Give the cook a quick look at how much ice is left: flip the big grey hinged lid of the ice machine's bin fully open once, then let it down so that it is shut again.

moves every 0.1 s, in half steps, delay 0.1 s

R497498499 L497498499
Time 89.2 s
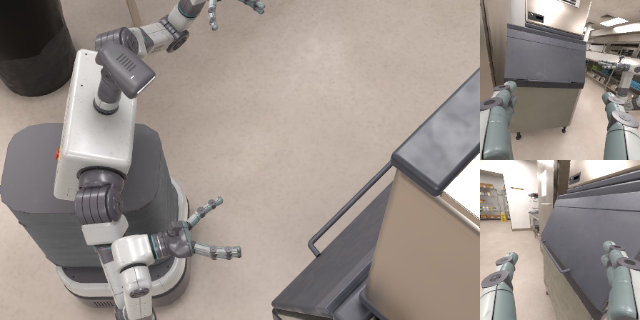C561 R465884414595507530531489406126t500425646i512574647m488574647e394971385 L471884573549507413414488451126t500575645i512426647m488426647e406966628

R497494499 L497494499
R496488500e489490497 L496488500e496490500
R496480500e480482498 L496480500e489480502
R493472500499500498500e473474503 L493472500e486470500
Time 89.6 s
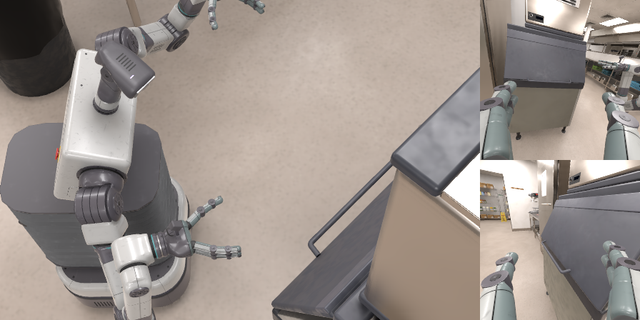C561 R465881414595507530531489406126t500425646i512574647m488574647e392968384 L471881573549507413414488451126t500575645i512426647m488426647e405963628

R493468500e472470504 L493468500501500497500e485466498
R496462500e472462504 L496460500e483458496
R497454499502500499500e470454505 L498456501e482450497
R497450499e471448502 L497450499e483444499
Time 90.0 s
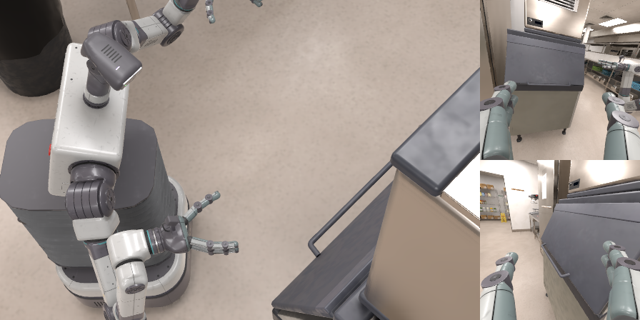C561 R464873414595506530531489406126t500425646i512574647m488574647e387960385 L470872573549507413414489451126t500575645i512426647m488426647e402954628

R497444499e475440494 L497444499e485440502
R497446499e478442495 L498446501e487442501
R498454501e477450501 L498454501e485448498
R498456501e478452502 L498456501e485450498
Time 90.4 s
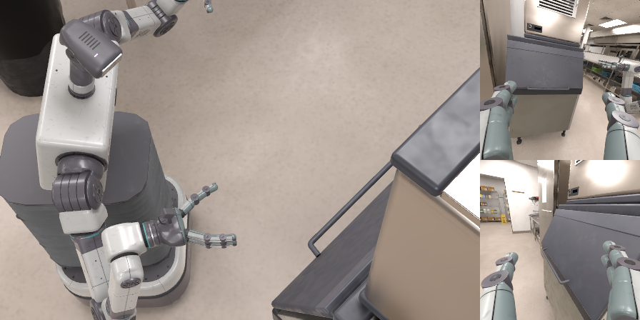C561 R464862414595506530531489406126t500425646i512574647m488574647e382948384 L470862573549507413414489451126t500575645i512426647m488426647e399942628

R497456499e479452501 L497456499e486450497
R497456499e479454504 L497458499e485452495
R497458499e479454504 L498458501e485452495
R498456501e479452501 L498456501e486450497
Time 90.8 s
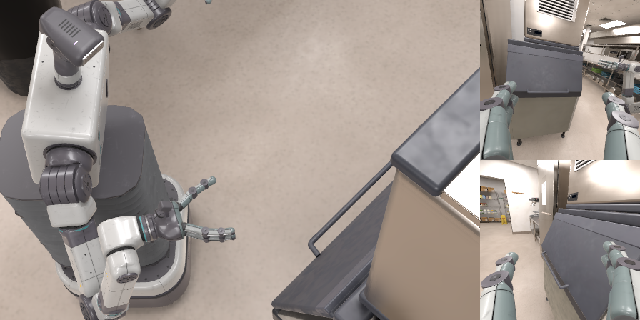C561 R464853414595506530531489406126t500425646i512574647m488574647e377938384 L470853573549507413414489451126t500575645i512426647m488426647e396932627

R499454498e483450499 L497454499e487448499
R499456498e483450499 L499456498e487450499
R498456501e485452498 L500456500e490450499
R498454501e485450498 L500454500e490450499
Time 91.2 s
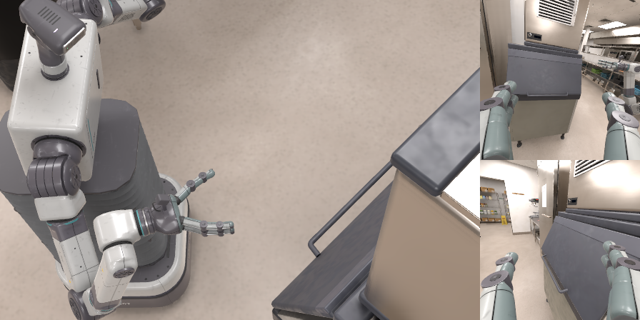C561 R464845414595506530531489406126t500425646i512574647m488574647e374928384 L470845573549507413414489451126t500575645i512426647m488426647e393921627

R498456501e483452499 L498456501e489450497
R497456499e485450498 L498456501e490450499
R497456499e486450497 L497456499e490450499
R498458501e486452497 L497458499e490452499
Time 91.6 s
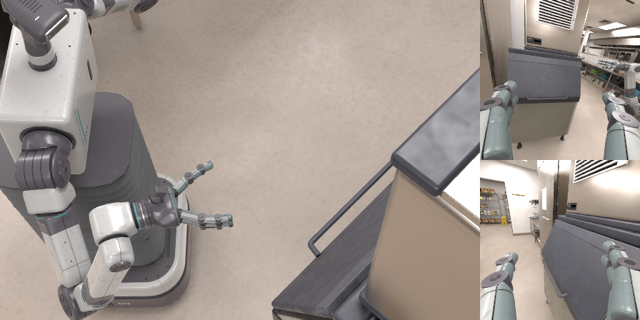C561 R464836414595506530531489406126t500425646i512574647m488574647e370917384 L470836573549507413414489451126t500575645i512426647m488426647e391910627

R498460501e486454497 L498460501e490454499
R499458498e488454496 L498458501e493454500
R499456498e489452497 L500456500e493452500
R497456499e490450495 L500456500e493452500
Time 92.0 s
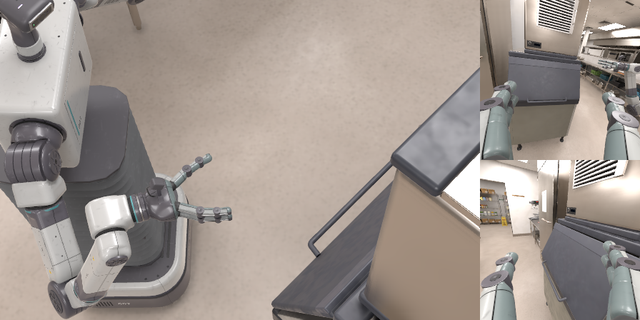C561 R464828414595506530531489406126t500425646i512574647m488574647e368907383 L470827573549507413414489451126t500575645i512426647m488426647e389901627

R498456501e490450495 L498456501e493452500
R498456501e491450494 L497456499e494452502
R498456501e491450494 L497456499e494452502
R497460499e491454496 L498460501e493456500
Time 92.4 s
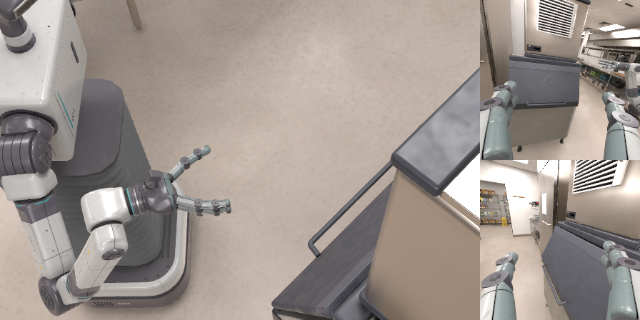C561 R464819414595506530531489406126t500425646i512574647m488574647e365897382 L470819573549507413414489451126t500575645i512426647m488426647e387891627

R499462498e490454499 L498460501e493456500
R499458498e491452496 L498458501e493454500
R498456501e491450494 L497458499e494454502
R498458501498500501500e491450494 L499458498e494454502
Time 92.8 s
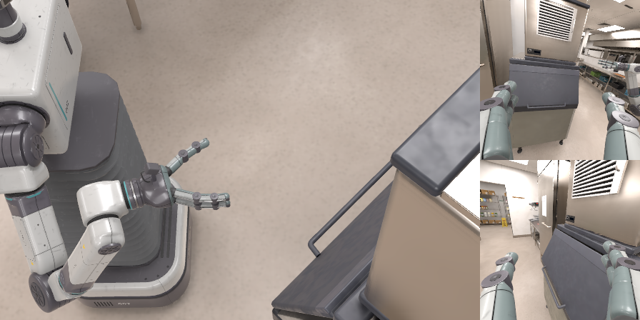C561 R464810414595506530531489406126t500425646i512574647m488574647e363887381 L470810573549507413414489451126t500575645i512426647m488426647e386881627

R498458501e492450495 L500458500499500503500e494452502
R497454499e491448496 L498454501e494450502
R497454499e490448495 L498454501500500500500e495450503
R498458501e490452495 L497456499e494454502
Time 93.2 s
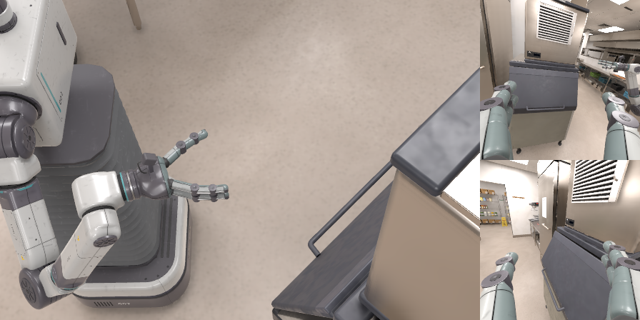C561 R465802414595507530531488406126t500425646i512574647m488574647e361876380 L471801573549507413414488451126t500575645i512426647m488426647e385871628

R498458501e491450494 L497456499e495454503
R500458500e490450492 L498458501e495454503
R499458498e489452493 L500460500e495456503
R497462499e488456496 L497464499e492458503
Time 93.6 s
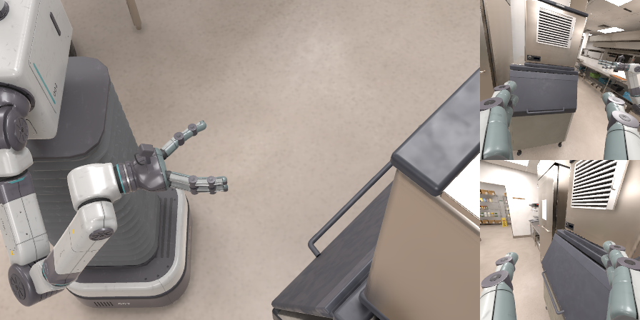C561 R465792413595507530531488406126t500425646i512574647m488574647e359866378 L471792573549507413414488451126t500575645i512426647m488426647e384862628

R496470500e486462500 L497470499e489462502
R497476502e487468499 L498476501e492470503
R498482501e491476496 L498482501e495478503
R498490501e496486493 L498490501
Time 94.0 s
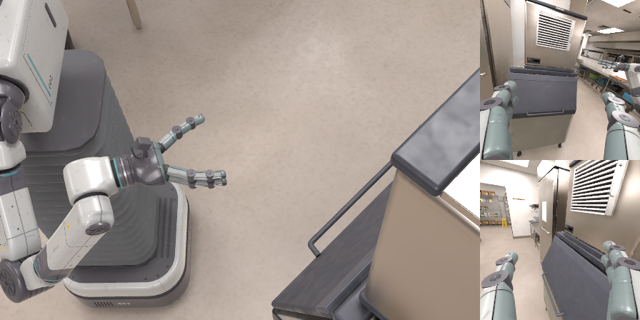C561 R465788414595507530531488406126t500425646i512574647m488574647e356859378 L471788573549507413414488451126t500575645i512426647m488426647e382855629

Re498494494
R497496499 L497496499
hold
hold
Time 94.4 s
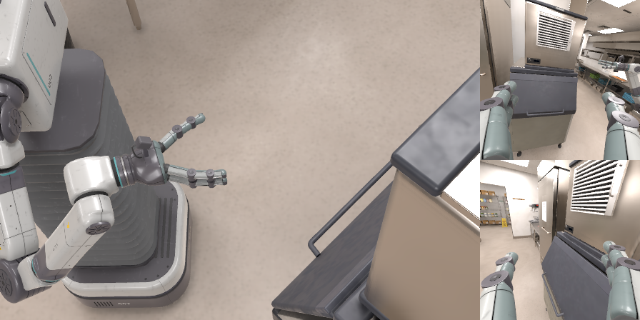C561 R465788414595507530531488406126t500425646i512574647m488574647e356859378 L471788573549507413414488451126t500575645i512426647m488426647e382855629

hold
Re490486488
Re473470472
Re463458464
Re461454465
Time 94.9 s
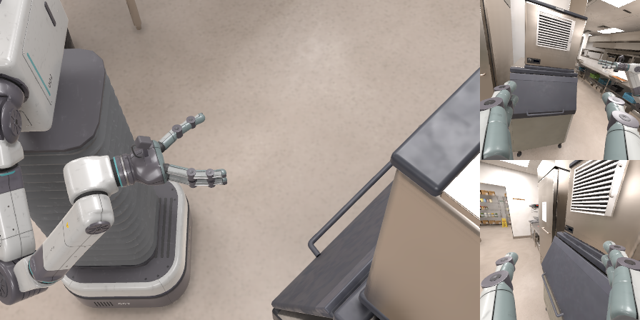C561 R465788414595507530531488406126t500425646i512574647m488574647e351854373 L471788573549507413414488451126t500575645i512426647m488426647e382855629

Re463452467
Re465452470
Re469452473
R498500501503500501500t500504500i500496500m500496500e473460479
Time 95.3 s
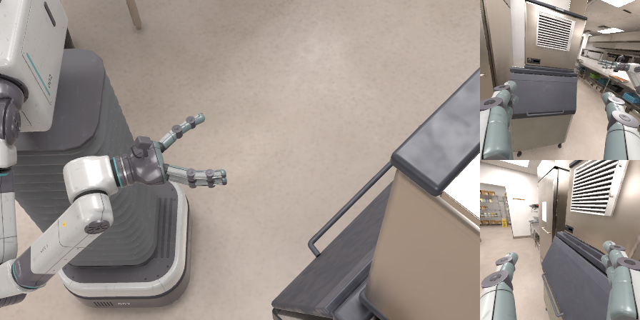C561 R465788413595507530531488406126t500425646i512574647m488574647e344844367 L471788573549507413414488451126t500575645i512426647m488426647e382855629

R500514504507498503500t500509500i500491500m500491500e481484493
R507530507513494506500t500512500i500489500m500489500
R511552510520492509500t500510500i500489500m500489500
R515568512525490510500t500508500i500489500m500489500
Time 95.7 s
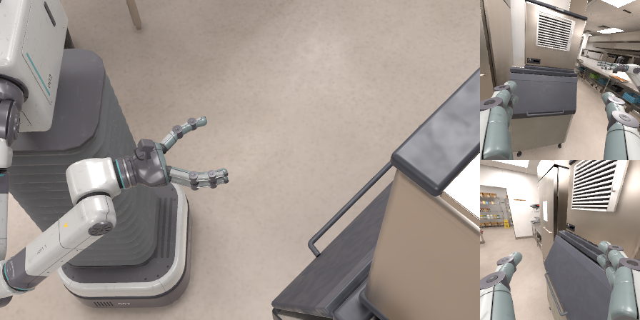C561 R466793415594508533534496406111t500436646i512563647m488563647e341844367 L471788573549507413414488451126t500575645i512426647m488426647e382855629

R518578514531490511500t500506500i500489500m500489500
R521588515535490514500t500505500i500489500m500489500
R521588515536492513500t500506499i500489499m500489499
R521588518535494511500t500507500i500489500m500489500
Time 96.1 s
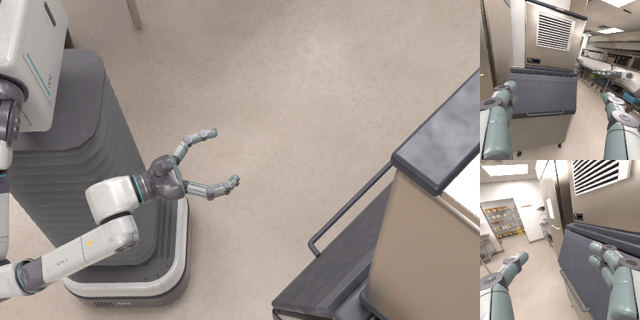C561 R471813418590507542540524411087t500444646i512549647m488549647e338853373 L471788573549507413414488451126t500575645i512426647m488426647e382855629

R521586518535498511500t500508500i500489500m500489500
R520582516535500511500t500509500i500488500m500488500
R518580514537500510500t500509500i500488500m500488500
R518582514538502512500t500509500i500488500m500488500
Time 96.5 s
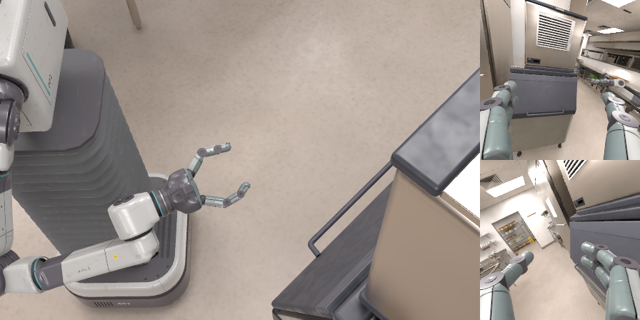C561 R476829421589504544538546420067t500453646i512537647m488537647e338864383 L471788573549507413414488451126t500575645i512426647m488426647e382855629

R520582516538504512500t500508500i500494500m500494500
R520578516537506510500t500510500i500495500m500495500
R518576514534508509500t500512500i500496500m500496500
R518578514535512511500t500512500
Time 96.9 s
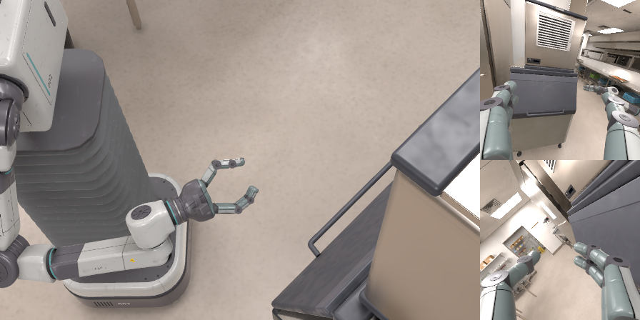C561 R481849425591498541530571436045t500466646i512527647m488527647e337875397 L471788573549507413414488451126t500575645i512426647m488426647e382855629

R518574514535512511500t500505499i500494499m500494499
R518572514535514511500i500499500m500499500
R517570513532516510500t500502500
R517572513534516512500
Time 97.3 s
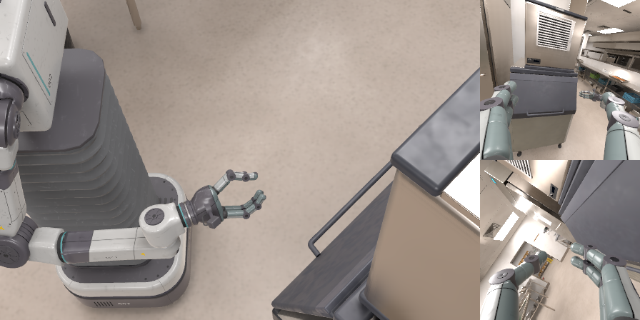C561 R485863427594496533520586452036t500471645i512524646m488524646e337883413 L471788573549507413414488451126t500575645i512426647m488426647e382855629

R517566513534516512500
R519566512532518513500
R518566510532520513500
R518564510529520512500
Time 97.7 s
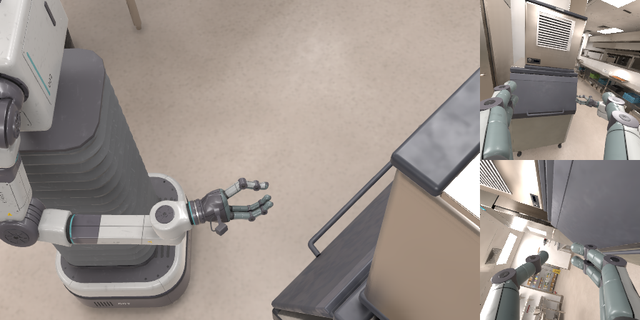C561 R489877430598499521507596472034t500474646i512525647m488525647e339887426 L471788574549507413414488451126t500575645i512426647m488426647e382855629

R519564512530522514500
R520562509528522515500
R520560509528522515500
R520560509528522518500
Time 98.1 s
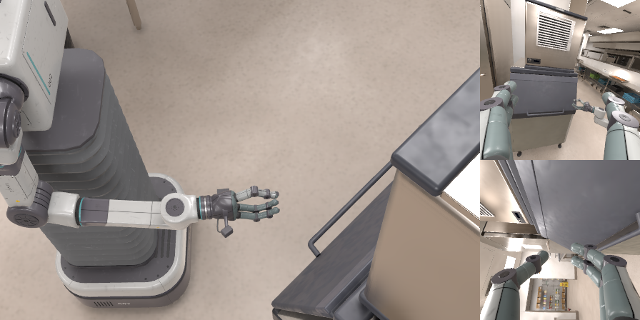C561 R494891432600506506495600493034t500474646i512525647m488525647e343888438 L471788574549507413414488451126t500575645i512426647m488426647e382855629

R521560508528522518500
R521558503526522519500
R520558506526522522500e536498470
R521556503522520524500
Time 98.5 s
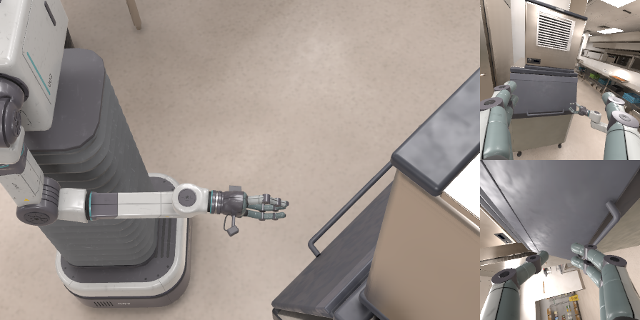C561 R499904434598519492482597515034t500474646i512525647m488525647e349888433 L471788574549507413414488451126t500575645i512426647m488426647e382855629

R523556507522520524500
R525552506522520527500
R524548504521518529500
R524544501519516530500
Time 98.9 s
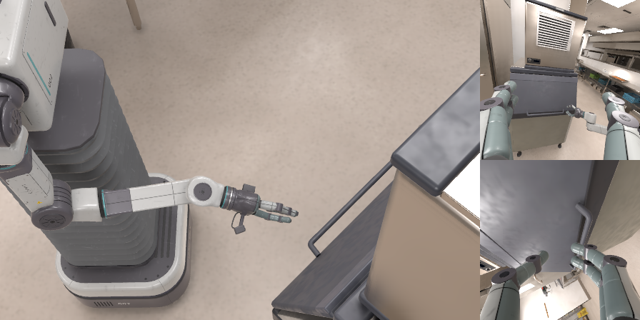C561 R505918435590541483467587535034t500474646i512525647m488525647e359887433 L471788574549507413414488451126t500575645i512426647m488426647e382855629

R525542498519516530500
R527536497519514530500
R526528496517512534500
R527526495515508531500
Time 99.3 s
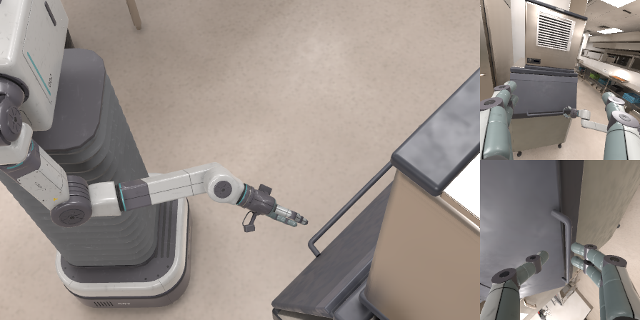C561 R510926435578560481455575549034t500474646i512525647m488525647e372884434 L471788574549507413414488451126t500575645i512426647m488426647e382855629

R532532491509504518500
R539540487
R541540486
R539534487t500502500i500499500m500499500
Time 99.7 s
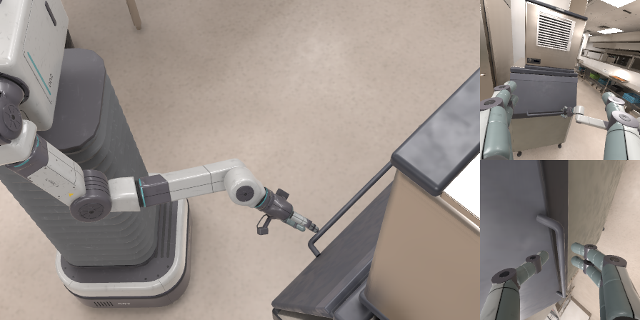C561 R517935433570569482448567554034t500474646i512525647m488525647e384880436 L471788574549507413414488451126t500575645i512426647m488426647e382855629

R533530489t500505499i500496499m500496499
R525524491t500504500i500496500m500496500
R515516493t500505500i500495500m500495500
R507506496i500496500m500496500
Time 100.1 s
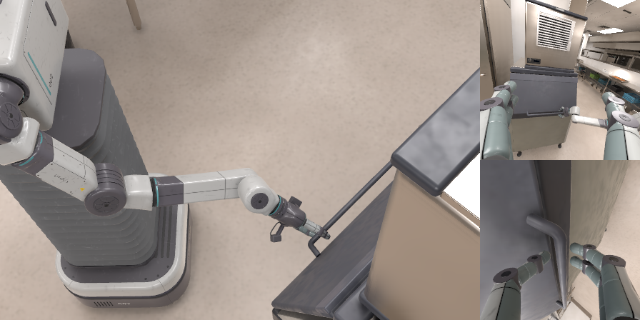C561 R524941431570569482448567554027t500478645i512522646m488522646e392876438 L471788574549507413414488451126t500575645i512426647m488426647e382855629

R501500497t500508498i500495499m500495499
R499498498t500501500i500499500m500499500
Rt500503499i500498499m500498499
Rt500498501i500501501m500501501
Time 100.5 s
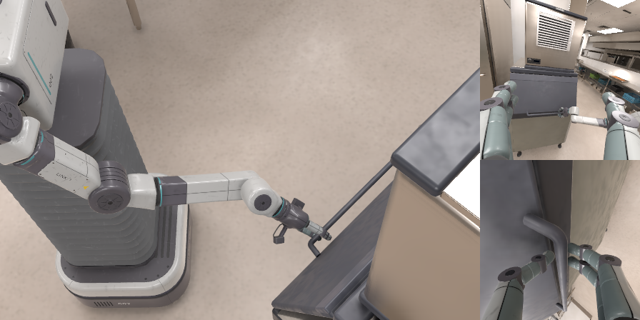C561 R525942431570569482448567553018t500483645i512518646m488518646e393875438 L471788574549507413414488451126t500575645i512426647m488426647e382855629

Rt500503501i500496501m500496501
Rt500503501
Rt500505500i500495500m500495500
Rt500506500i500494500m500494500
Rt500505500i500494500m500494500
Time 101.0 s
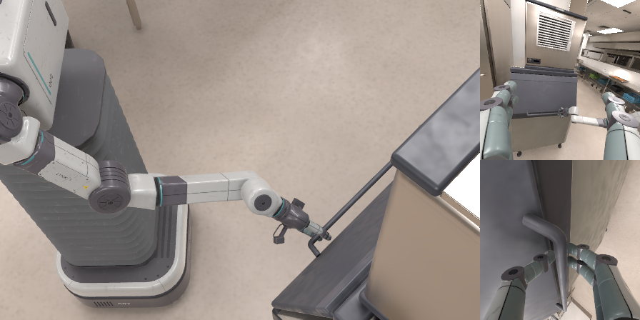C561 R525942431570569482448567553011t500486646i512514647m488514647e393875438 L471788574549507413414488451126t500575645i512426647m488426647e382855629

Rt500505500i500494500m500499500
Rt500505500i500494500m500500499
Rt500504498i500496498m500494498
Rt500511494i500492496m500487495
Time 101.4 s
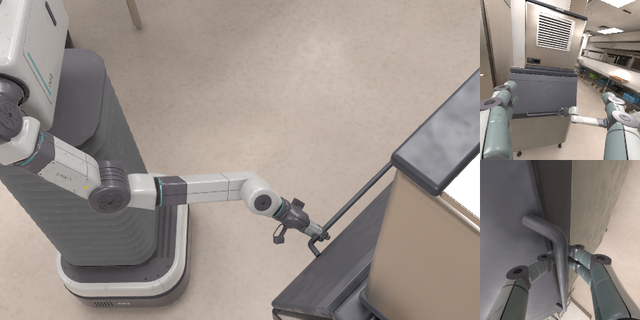C561 R525942431570569482448567553002t500491646i512507647m488513647e393875438 L471788574549507413414488451126t500575645i512426647m488426647e382855629

Rt500517490i500488493m500481492
Rt500519490i500488494m500481492
Rt500521488i500488494m500479490
R490490504499500498500t500522486i500487492m500479489
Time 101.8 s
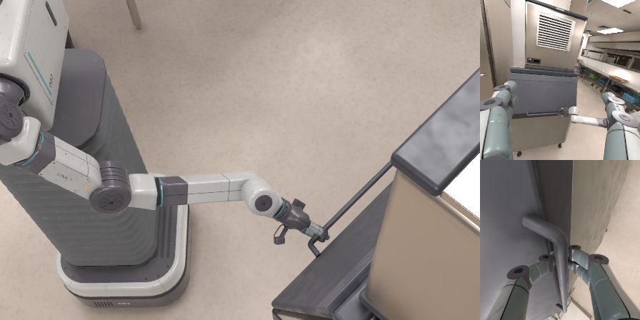C561 R525942431570569482448567553000t500494644i512502644m488509647e393875438 L472788574549507413414488451126t500575645i512426647m488426647e382855629

R485486510495498496500i500487493m500479489
R477478519491498494500m500478489e473516510
R470470528487498491500t500522487i500487493
R463460535485496488500
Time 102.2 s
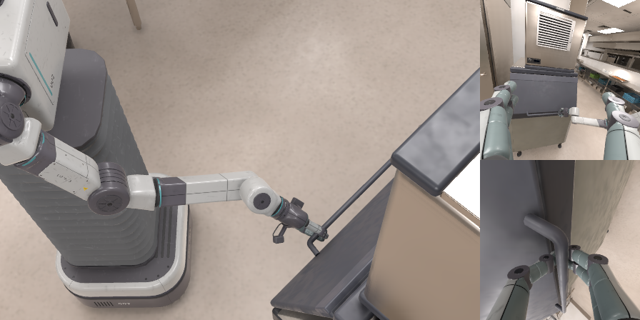C561 R523940433572566479449571549000t500495644i512501643m488508646e388878439 L472788573549507413414488451126t500575645i512426647m488426647e381855629

R457452541483496487500
R453444546480494487500
R451436550479494485500
R450426553476494484500i500487493
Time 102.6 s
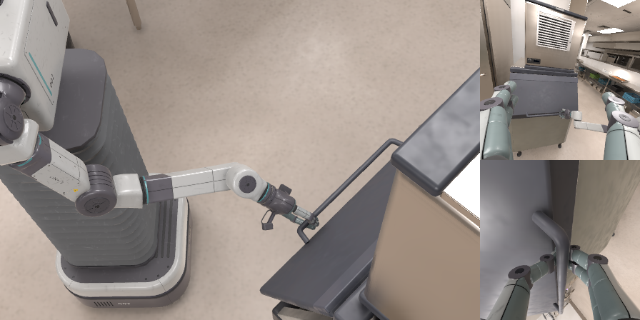C561 R515931440578556473454581536000t500496644i512501643m488507646e377883439 L471788573549507413414488451126t500575645i512426647m488426647e381855629

R450422553477494486500
R454420550480494487500
R454414550481496488500t500518489i500488494m500483492e461512513
R457410548485496491500t500508496i500494498m500493497
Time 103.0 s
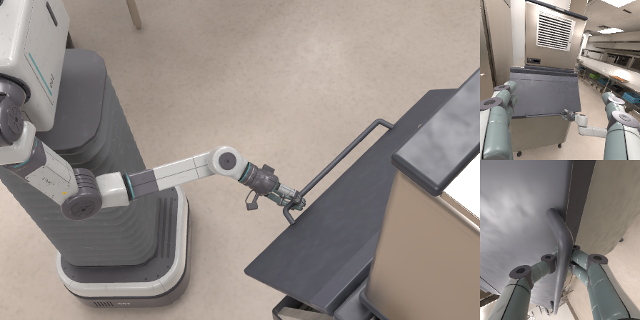C561 R508919448583547469459588523000t500497643i512501643m488505645e368886439 L471788573549507413414488451126t500575645i512426647m488426647e381855629

R458402546487496491500t500499500i500499500m500501500
R461398543490498492500t500499500i500500499
R466394540493500493500t500501499i500496498m500496498
R470392535496500493500t500500499i500494497m500494498
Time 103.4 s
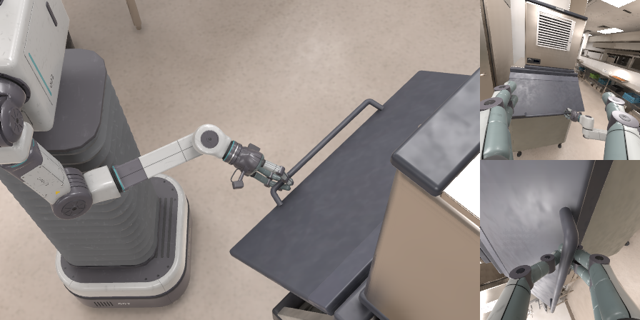C561 R500900456585540466462592514000t500496643i512510647m488515649e363887441 L471788573549507413414488451126t500575645i512426647m488426647e381855629

R473388531t500499500i500492496m500492497
R476384529t500491501i500497496m500496496
R480382524t500491502i500495496m500493495e514496534
R484382520t500491502i500495496m500493495e521494537
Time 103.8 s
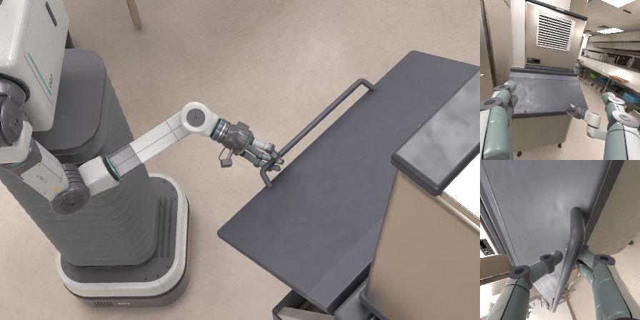C561 R495881461585539466463592513013t500490644i512518648m488523649e363887445 L471788574549507413414488451126t500575645i512426647m488426647e382855629

R486382516502500496500i500493496m500489495
R490378514504502495500t500491501i500496497m500491495
R492380510506502494500t500493500i500492496m500487494
R496380505506502494500t500491500i500496496m500489494
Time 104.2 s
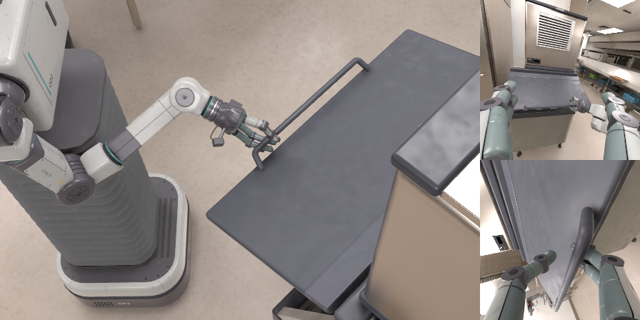C561 R493861464586539466465592515030t500482645i512526647m488530648e368885451 L471788574549507413414488451126t500575645i512426647m488426647e382855629

R500380500i500493496m500486494e563478514
R502382496505502497500t500491500i500498497m500489495e574472505
R503382493507502496500t500494500
R505380490507502496500t500490500i500501499m500491497
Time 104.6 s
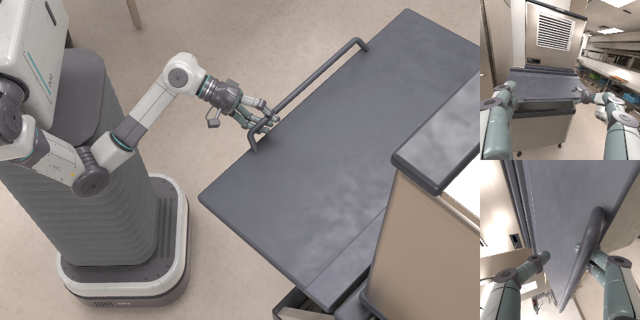C561 R494844464586539466465592518043t500474645i512531645m488536646e380881453 L471788574549507413414488451126t500575645i512426647m488426647e382855629

R507382489506502494500t500494500i500498500m500487497
R511382484506504494500t500490500i500502500m500490498
R513384480t500495500i500499501m500486498e588446497
R517386475507502496500t500491500i500503501m500489500e587440492
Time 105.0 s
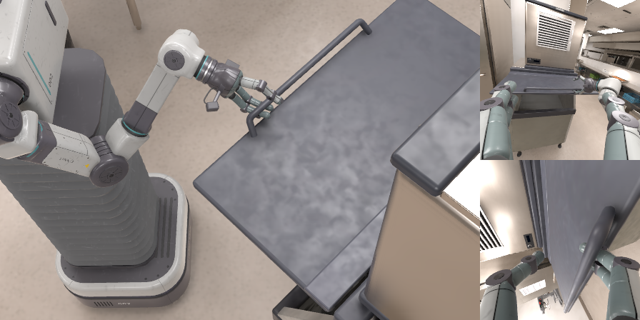C561 R496821462586539466467592522063t500463645i512541645m488545645e394873456 L471788574549507413414488451126t500575645i512426647m488426647e382855629

R520388471507502496500t500496500i500499501m500484500
R523388469507502496500t500492500i500502501m500488501
R525392468504502495500t500496500i500498501m500483500
R527396464503502493500t500492500i500501501m500486501
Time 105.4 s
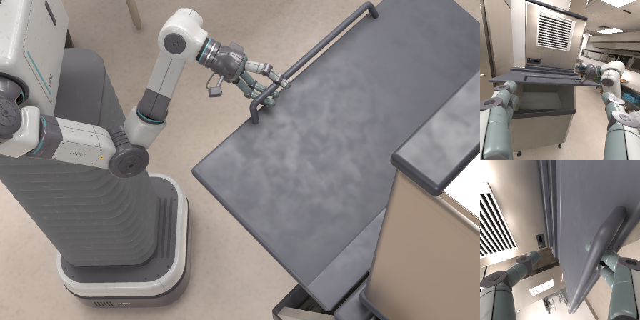C561 R500804458586539466468591525076t500457645i512549646m488551645e408860457 L471788574549507413414488451126t500575645i512426647m488426647e382855629

R531398459505504492500t500496500i500497501m500483501
R533400455t500493500i500501501m500486502
R537402453505502492500t500496500i500497501m500483501e548426498
R539404449505502492500t500493500i500500501m500486502e545426496
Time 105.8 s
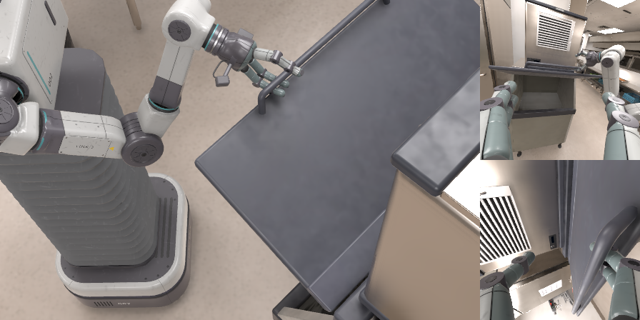C561 R507784450586538466471592528089t500449645i512556646m488556646e419846456 L471788574549507413414488451126t500575645i512426647m488426647e382855629

R539408449502502492500t500497500i500497502m500483502
R540412447502502492500t500493500i500501502m500488503
R542414443502502492500t500497500i500497502m500484503
R545418441502504492500t500493500i500500502m500489504
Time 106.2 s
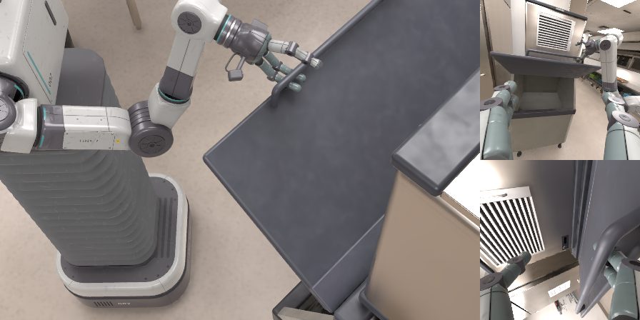C561 R515769442587536465473592529099t500444646i512561646m488560646e426832453 L471788574549507413414488451126t500575645i512426647m488426647e382855629

R546422438501504490500t500497500i500496502m500485503
R548424437501502490500t500493500i500500502m500489504
R551428435501502490500t500497500i500496502m500486504
R552432432501502490500t500493500i500500502m500491504
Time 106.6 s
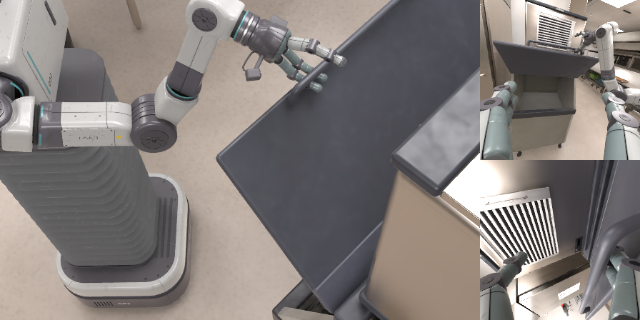C561 R526754431587533464477593530113t500437646i512568646m488566646e431818447 L471788574549507413414488451126t500575645i512426647m488426647e382855629

R553438431501502490500t500497500i500496502m500487504
R555442430501502490500t500493500i500500502m500491505
R557446429500502488500t500498500i500495503m500488505
R557450426500502488500t500493500i500499502m500492505
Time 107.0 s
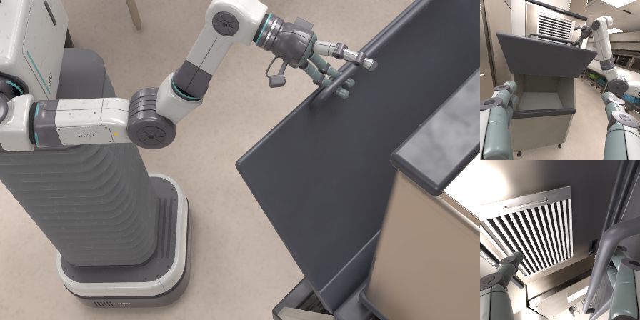C561 R535744420588530464481593532124t500431646i512573646m488571646e432804441 L471788574549507413414488451126t500575645i512426647m488426647e382855629

R557456426498502489500t500498500i500495503m500488505
R554462433498502489500t500495500i500498503m500491505
R547470440498502489500i500496503
R535478450
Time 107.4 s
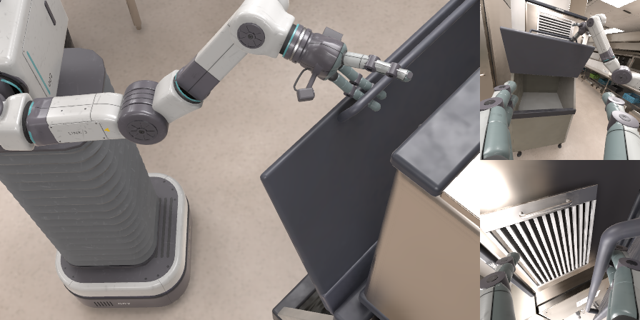C561 R547737408589527463485594532126t500426646i512578646m488575647e431790437 L471788574549507413414488451126t500575645i512426647m488426647e382855629

R527484460497500492500i500492503
R519488469i500492503m500487504
R513490475i500492503
R507492481m500487504
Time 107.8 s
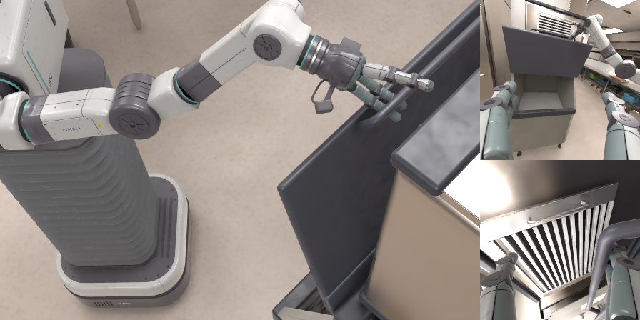C561 R551735403590525463487594532126t500425646i512577646m488576647e430783435 L471788574549507413414488451126t500575645i512426647m488426647e382855629

Ri500491504m500486505
R505494482i500489504
Ri500488504m500485505
hold
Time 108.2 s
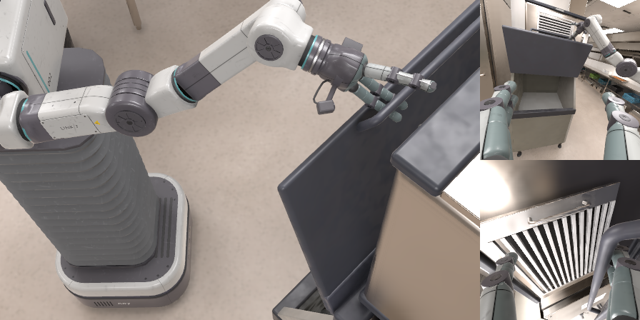C561 R552735403590525463486594532126t500425646i512578645m488576646e429782435 L471788574549507413414488451126t500575645i512426647m488426647e382855629

R497496492i500488504m500484505
R488500503t500501500i500490504m500487504
R475504516498502497500t500503501i500494502m500494502
R461508532500502500500t500501500i500501500m500501500e508556521
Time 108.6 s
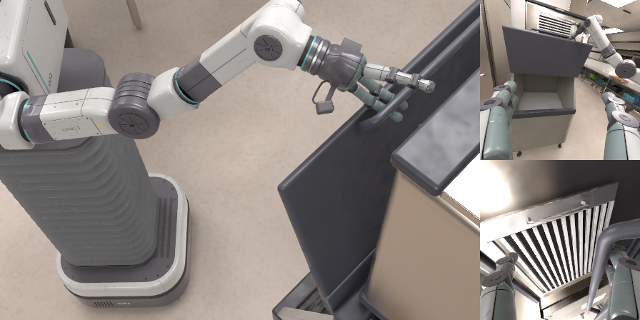C561 R550736404590524463487594531125t500426646i512569648m488568648e431789436 L472788573549507413414488451126t500575645i512426647m488426647e382855629

R447516547499500503500t500501500i500503499m500503499 L491496501
R440530562500498507500t500507503i500500499m500499500
R434538568500498507500t500516504i500493501m500492501
R436542567500500507500t500525505i500486502m500485502
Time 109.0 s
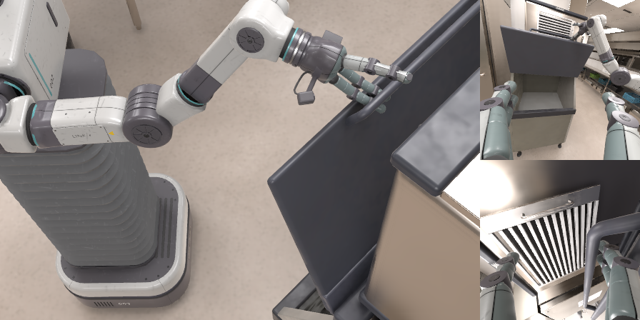C561 R539741415589526463485594531111t500433648i512561650m488562650e432803441 L471788573549507413414488451126t500575645i512426647m488426647e381855629

R442550562500500507500t500522503i500489502m500487502
R445554559501498509500t500520500i500490500m500488500
R446558557t500508499i500499499m500496499
R448562556502500506500t500507499i500500499m500497499
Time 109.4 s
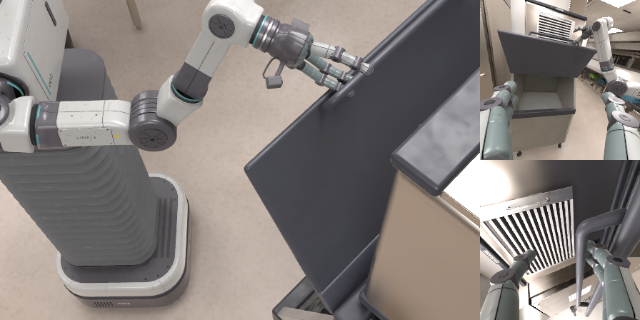C561 R527751428588530464481593530068t500458651i512542652m488545652e431817446 L471788574549507413414488451126t500575645i512426647m488426647e381855629

R449564554500500507500t500499500i500506499m500503500e484564534
R450568553500498507500t500499500m500503500e479566534
R454570550500498507500t500497499i500501497m500498497
R456574547t500507495i500497496m500494496
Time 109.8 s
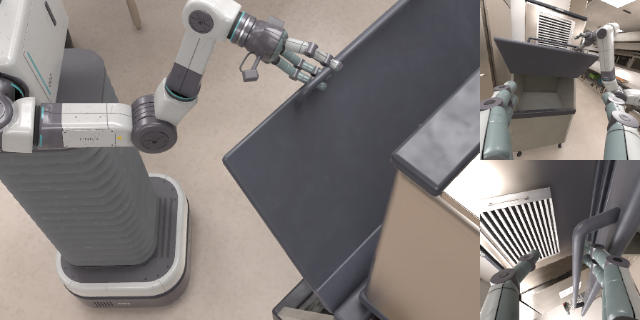C561 R518762438588533465477593530068t500458650i512542652m488544651e427830453 L471788574549507413414488451126t500575645i512426647m488426647e381855629

R457576544499500506500t500512495i500494496m500491496
R457580544499498506500t500496496i500508497m500505497
R461580539499498506500t500486499i500518498m500513498
R462582538498500504500t500495500i500510499m500505499e457568518
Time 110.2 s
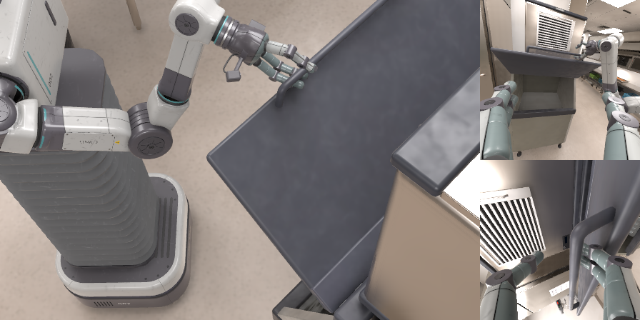C561 R509780448587536466473592528065t500458646i512539647m488541647e420845456 L471788574549507413414488451126t500575645i512426647m488426647e381855629

R463584535498500504500t500501500i500507499m500503499
R465584534498498504500t500500499i500504499m500501500
R467584530498498504500t500499499i500504499m500499500
R469588529498498504500t500501500i500501500
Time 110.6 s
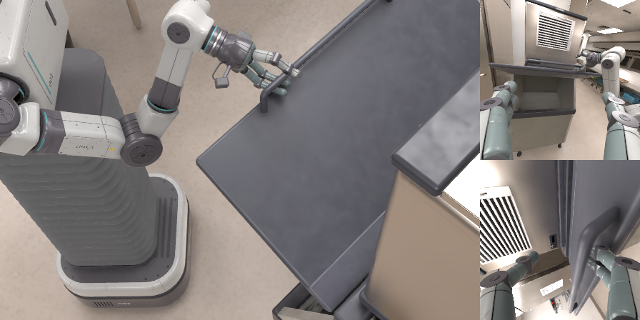C561 R503795455586537466471592526069t500457645i512541646m488544646e410859457 L471788574549507413414488451126t500575645i512426647m488426647e381855629

R471588525497498502500t500502500i500499500
R473588522497498502500t500509499i500494500m500494500e440556495
R477590519497498502500t500517498i500488499m500487499e439552493
R478594518497498502500t500525495i500483497m500481498e438550487
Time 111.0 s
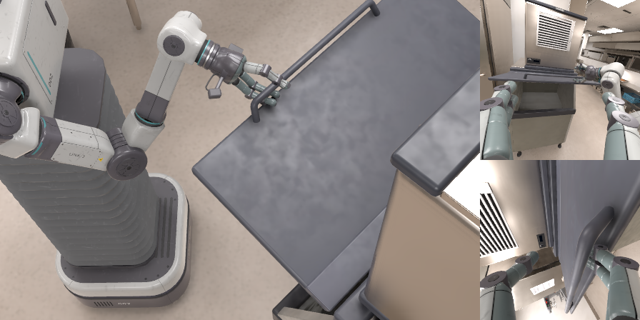C561 R497814461586538466469592523059t500462645i512535646m488540646e397871455 L471788574549507413414488451126t500575645i512426647m488426647e382855629

R482592513497500502500t500522495i500484497m500481497e440542479
R488592510495498503500t500496502i500504502m500501501e440538476
R490592506t500490504i500507503m500502502
R492598505496498500500t500490504i500510504m500503502
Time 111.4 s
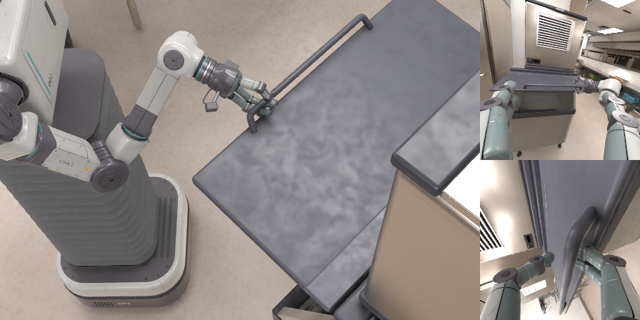C561 R494834464586538466467592520029t500478643i512520644m488526645e384879450 L471788574549507413414488451126t500575645i512426647m488426647e382855629

R494594502496498500500i500508502
R497594499497498502500i500505501m500499500
R500596496497498502500t500501500i500502500m500499500
R502592492496498500500m500499500
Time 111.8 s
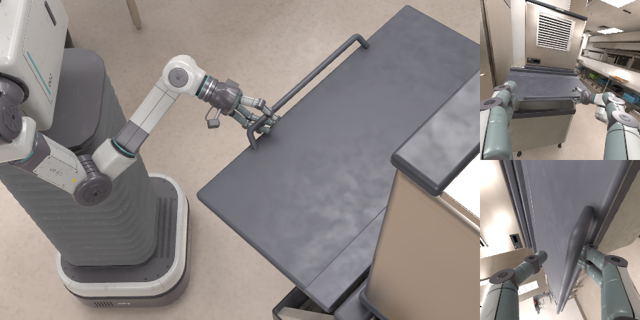C561 R493854465586538466466592517038t500472646i512526647m488527646e374884444 L471788574549507413414488451126t500575645i512426647m488426647e382855629

R505590490496498500500e467510478
R510588486497498502500
R513590483i500503501
R515588479i500504501
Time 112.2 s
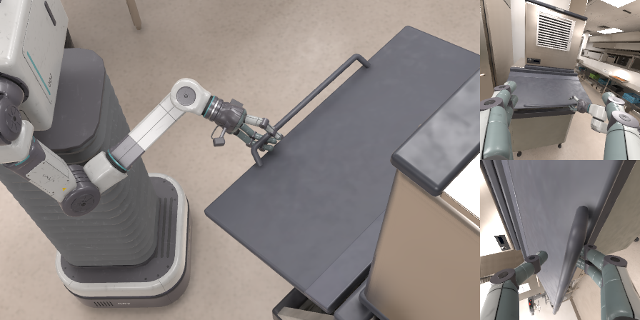C561 R495876463586538466465592514036t500473645i512524646m488527646e368886439 L471788574549507413414488451126t500575645i512426647m488426647e382855629

R518588477
R520588476i500506501
R522586472501500502500i500507502
R525586468504500502500
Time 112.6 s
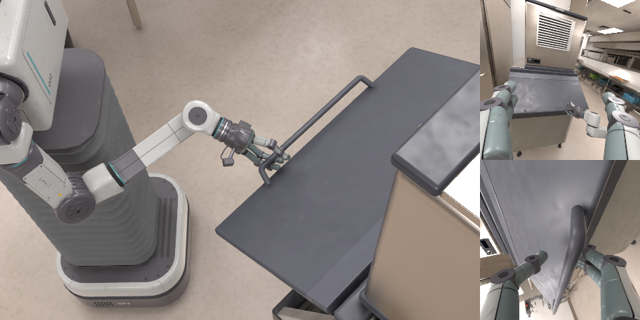C561 R499892459586538466464592514035t500473645i512523646m488527646e367886435 L471788574549507413414488451126t500575645i512426647m488426647e382855629

R528582466508500505500i500508502
R530582465509500506500i500508502
R532578461513502506500i500509502
R535578459516504507500
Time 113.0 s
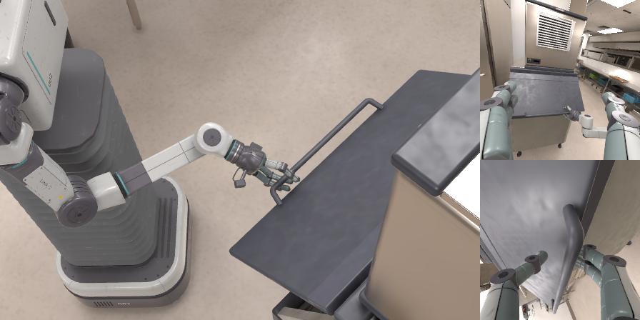C561 R506910452584543467461590518035t500473645i512524646m488527646e371885433 L471788574549507413414488451126t500575645i512426647m488426647e382855629

R539576457519504507500i500505501
R539570457521504508500i500497499
R539570454524504511500i500495499
R542568450523504514500t500503500
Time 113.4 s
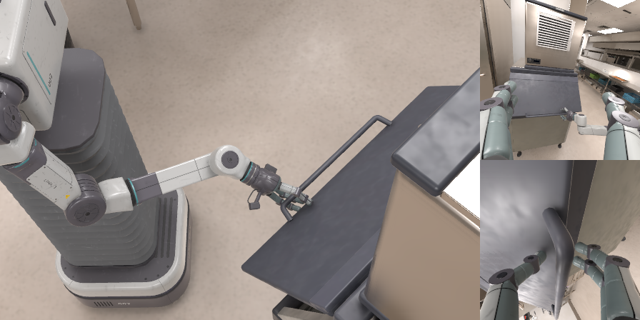C561 R515928443580552472457584533040t500470646i512528647m488527646e378882433 L471788574549507413414488451126t500575645i512426647m488426647e382855629

R543560452523504514500t500504499
R537550458523504514500
R531540464520504513500t500504499
R523530469516504511500t500502500
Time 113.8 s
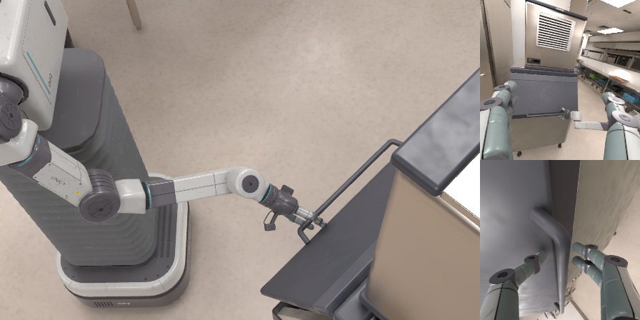C561 R522938436575562477452575545036t500473645i512527647m488527646e389877434 L471788574549507413414488451126t500575645i512426647m488426647e382855629

R519522474513504509500t500501501
R515516479510502508500
R512510485506500506500t500498501
R507506489505500504500t500497501
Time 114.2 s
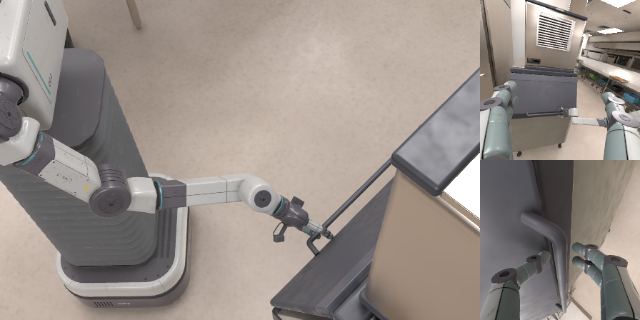C561 R526943431571568481449568552033t500477645i512527647m488527646e395874435 L471788574549507413414488451126t500575645i512426647m488426647e382855629

Rt500495502
R502504492t500494502
Rt500493503
Rt500492503
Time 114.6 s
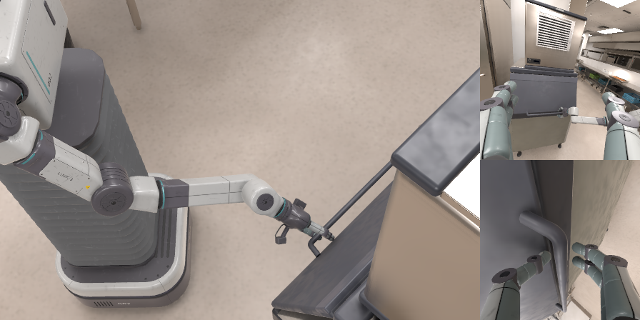C561 R526943431571568482448567553032t500477644i512527647m488527646e395873435 L471788574549507413414488451126t500575645i512426647m488426647e382855629

Rt500491503
R494496494t500487503i500502500m500502501
R482482497t500489503i500500499m500500501e473518495
R468464501t500483501i500505499m500505500
R459452509t500481500i500510500m500510500
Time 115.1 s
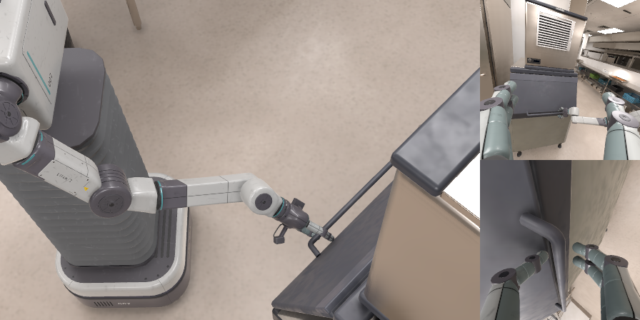C561 R524941431570569482448567553042t500468647i512527647m488528647e390877433 L472788573549507413414488451126t500575645i512426647m488426647e382855629

R446444515t500487498i500516500m500515499
R437436516t500489499i500518500m500518500
R431430518t500489499i500519500m500519500
R428428517t500486500i500519500m500519500
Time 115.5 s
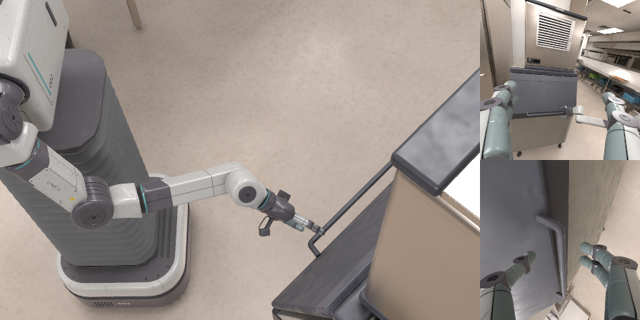C561 R510928435570569482448567553080t500450646i512547647m488547647e376883429 L471788574549507413414488451126t500575645i512426647m488426647e381855629

R431430518t500483500i500519500m500518500
R436436514t500482500i500516500m500516500e448512497
R451450509t500486500i500514500m500514500
R463462509i500510500m500510500
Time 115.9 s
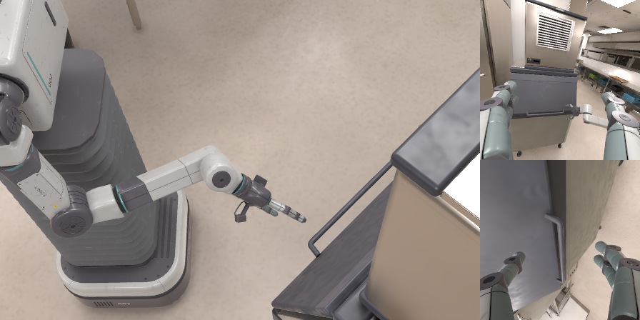C561 R499916438570569483448567553119t500431646i512567647m488566647e364885427 L471788574549507413414488451126t500575645i512426647m488426647e382855629

R479478504t500496499m500505499
Ri500501500
Rt500499500
R499498498m500501500
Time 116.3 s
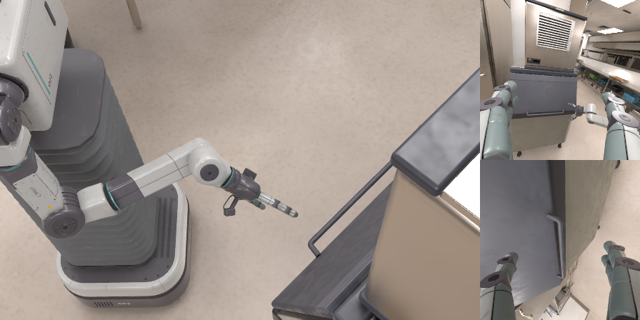C561 R495913439570569482448567553126t500425645i512574647m488573646e363886426 L471788574549507413414488451126t500575645i512426647m488426647e382855629

hold
hold
R496496498
hold
R495496496
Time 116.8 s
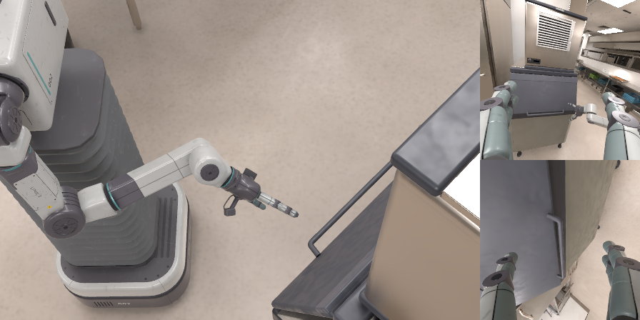C561 R495912439570569482448567553126t500425646i512574647m488574647e363886426 L471788574549507413414488451126t500575645i512426647m488426647e382855629

hold
hold
R499498498
hold
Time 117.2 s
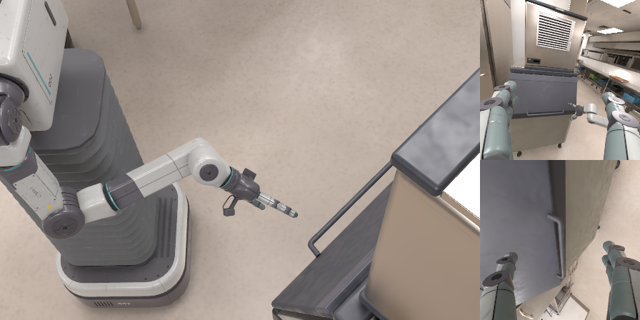C561 R495912438570569482448567553126t500425646i512574647m488574647e362886426 L471788574549507413414488451126t500575645i512426647m488426647e382855629

hold
hold
hold
hold
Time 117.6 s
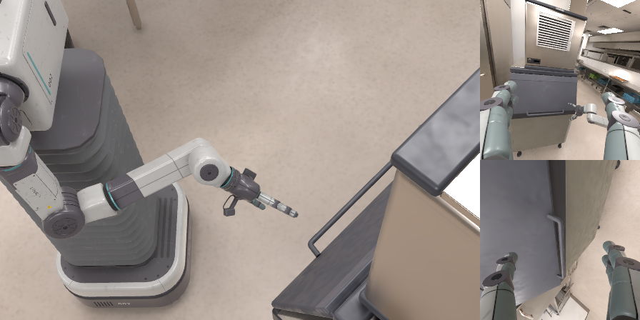C561 R495912439570569482448567553126t500425646i512574647m488574647e362886426 L471788574549507413414488451126t500575645i512426647m488426647e382855629

hold
hold
hold
hold
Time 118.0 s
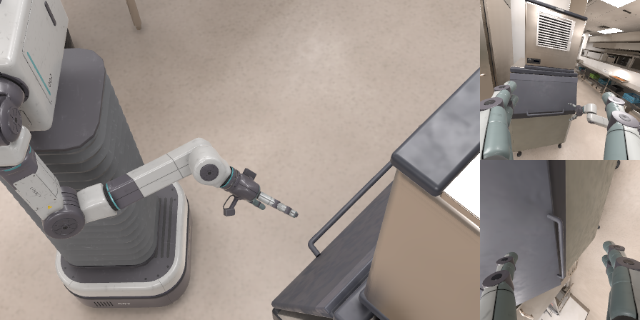C561 R495912439570569482448567553126t500425646i512574647m488574647e362886426 L471788574549507413414488451126t500575645i512426647m488426647e382855629

done
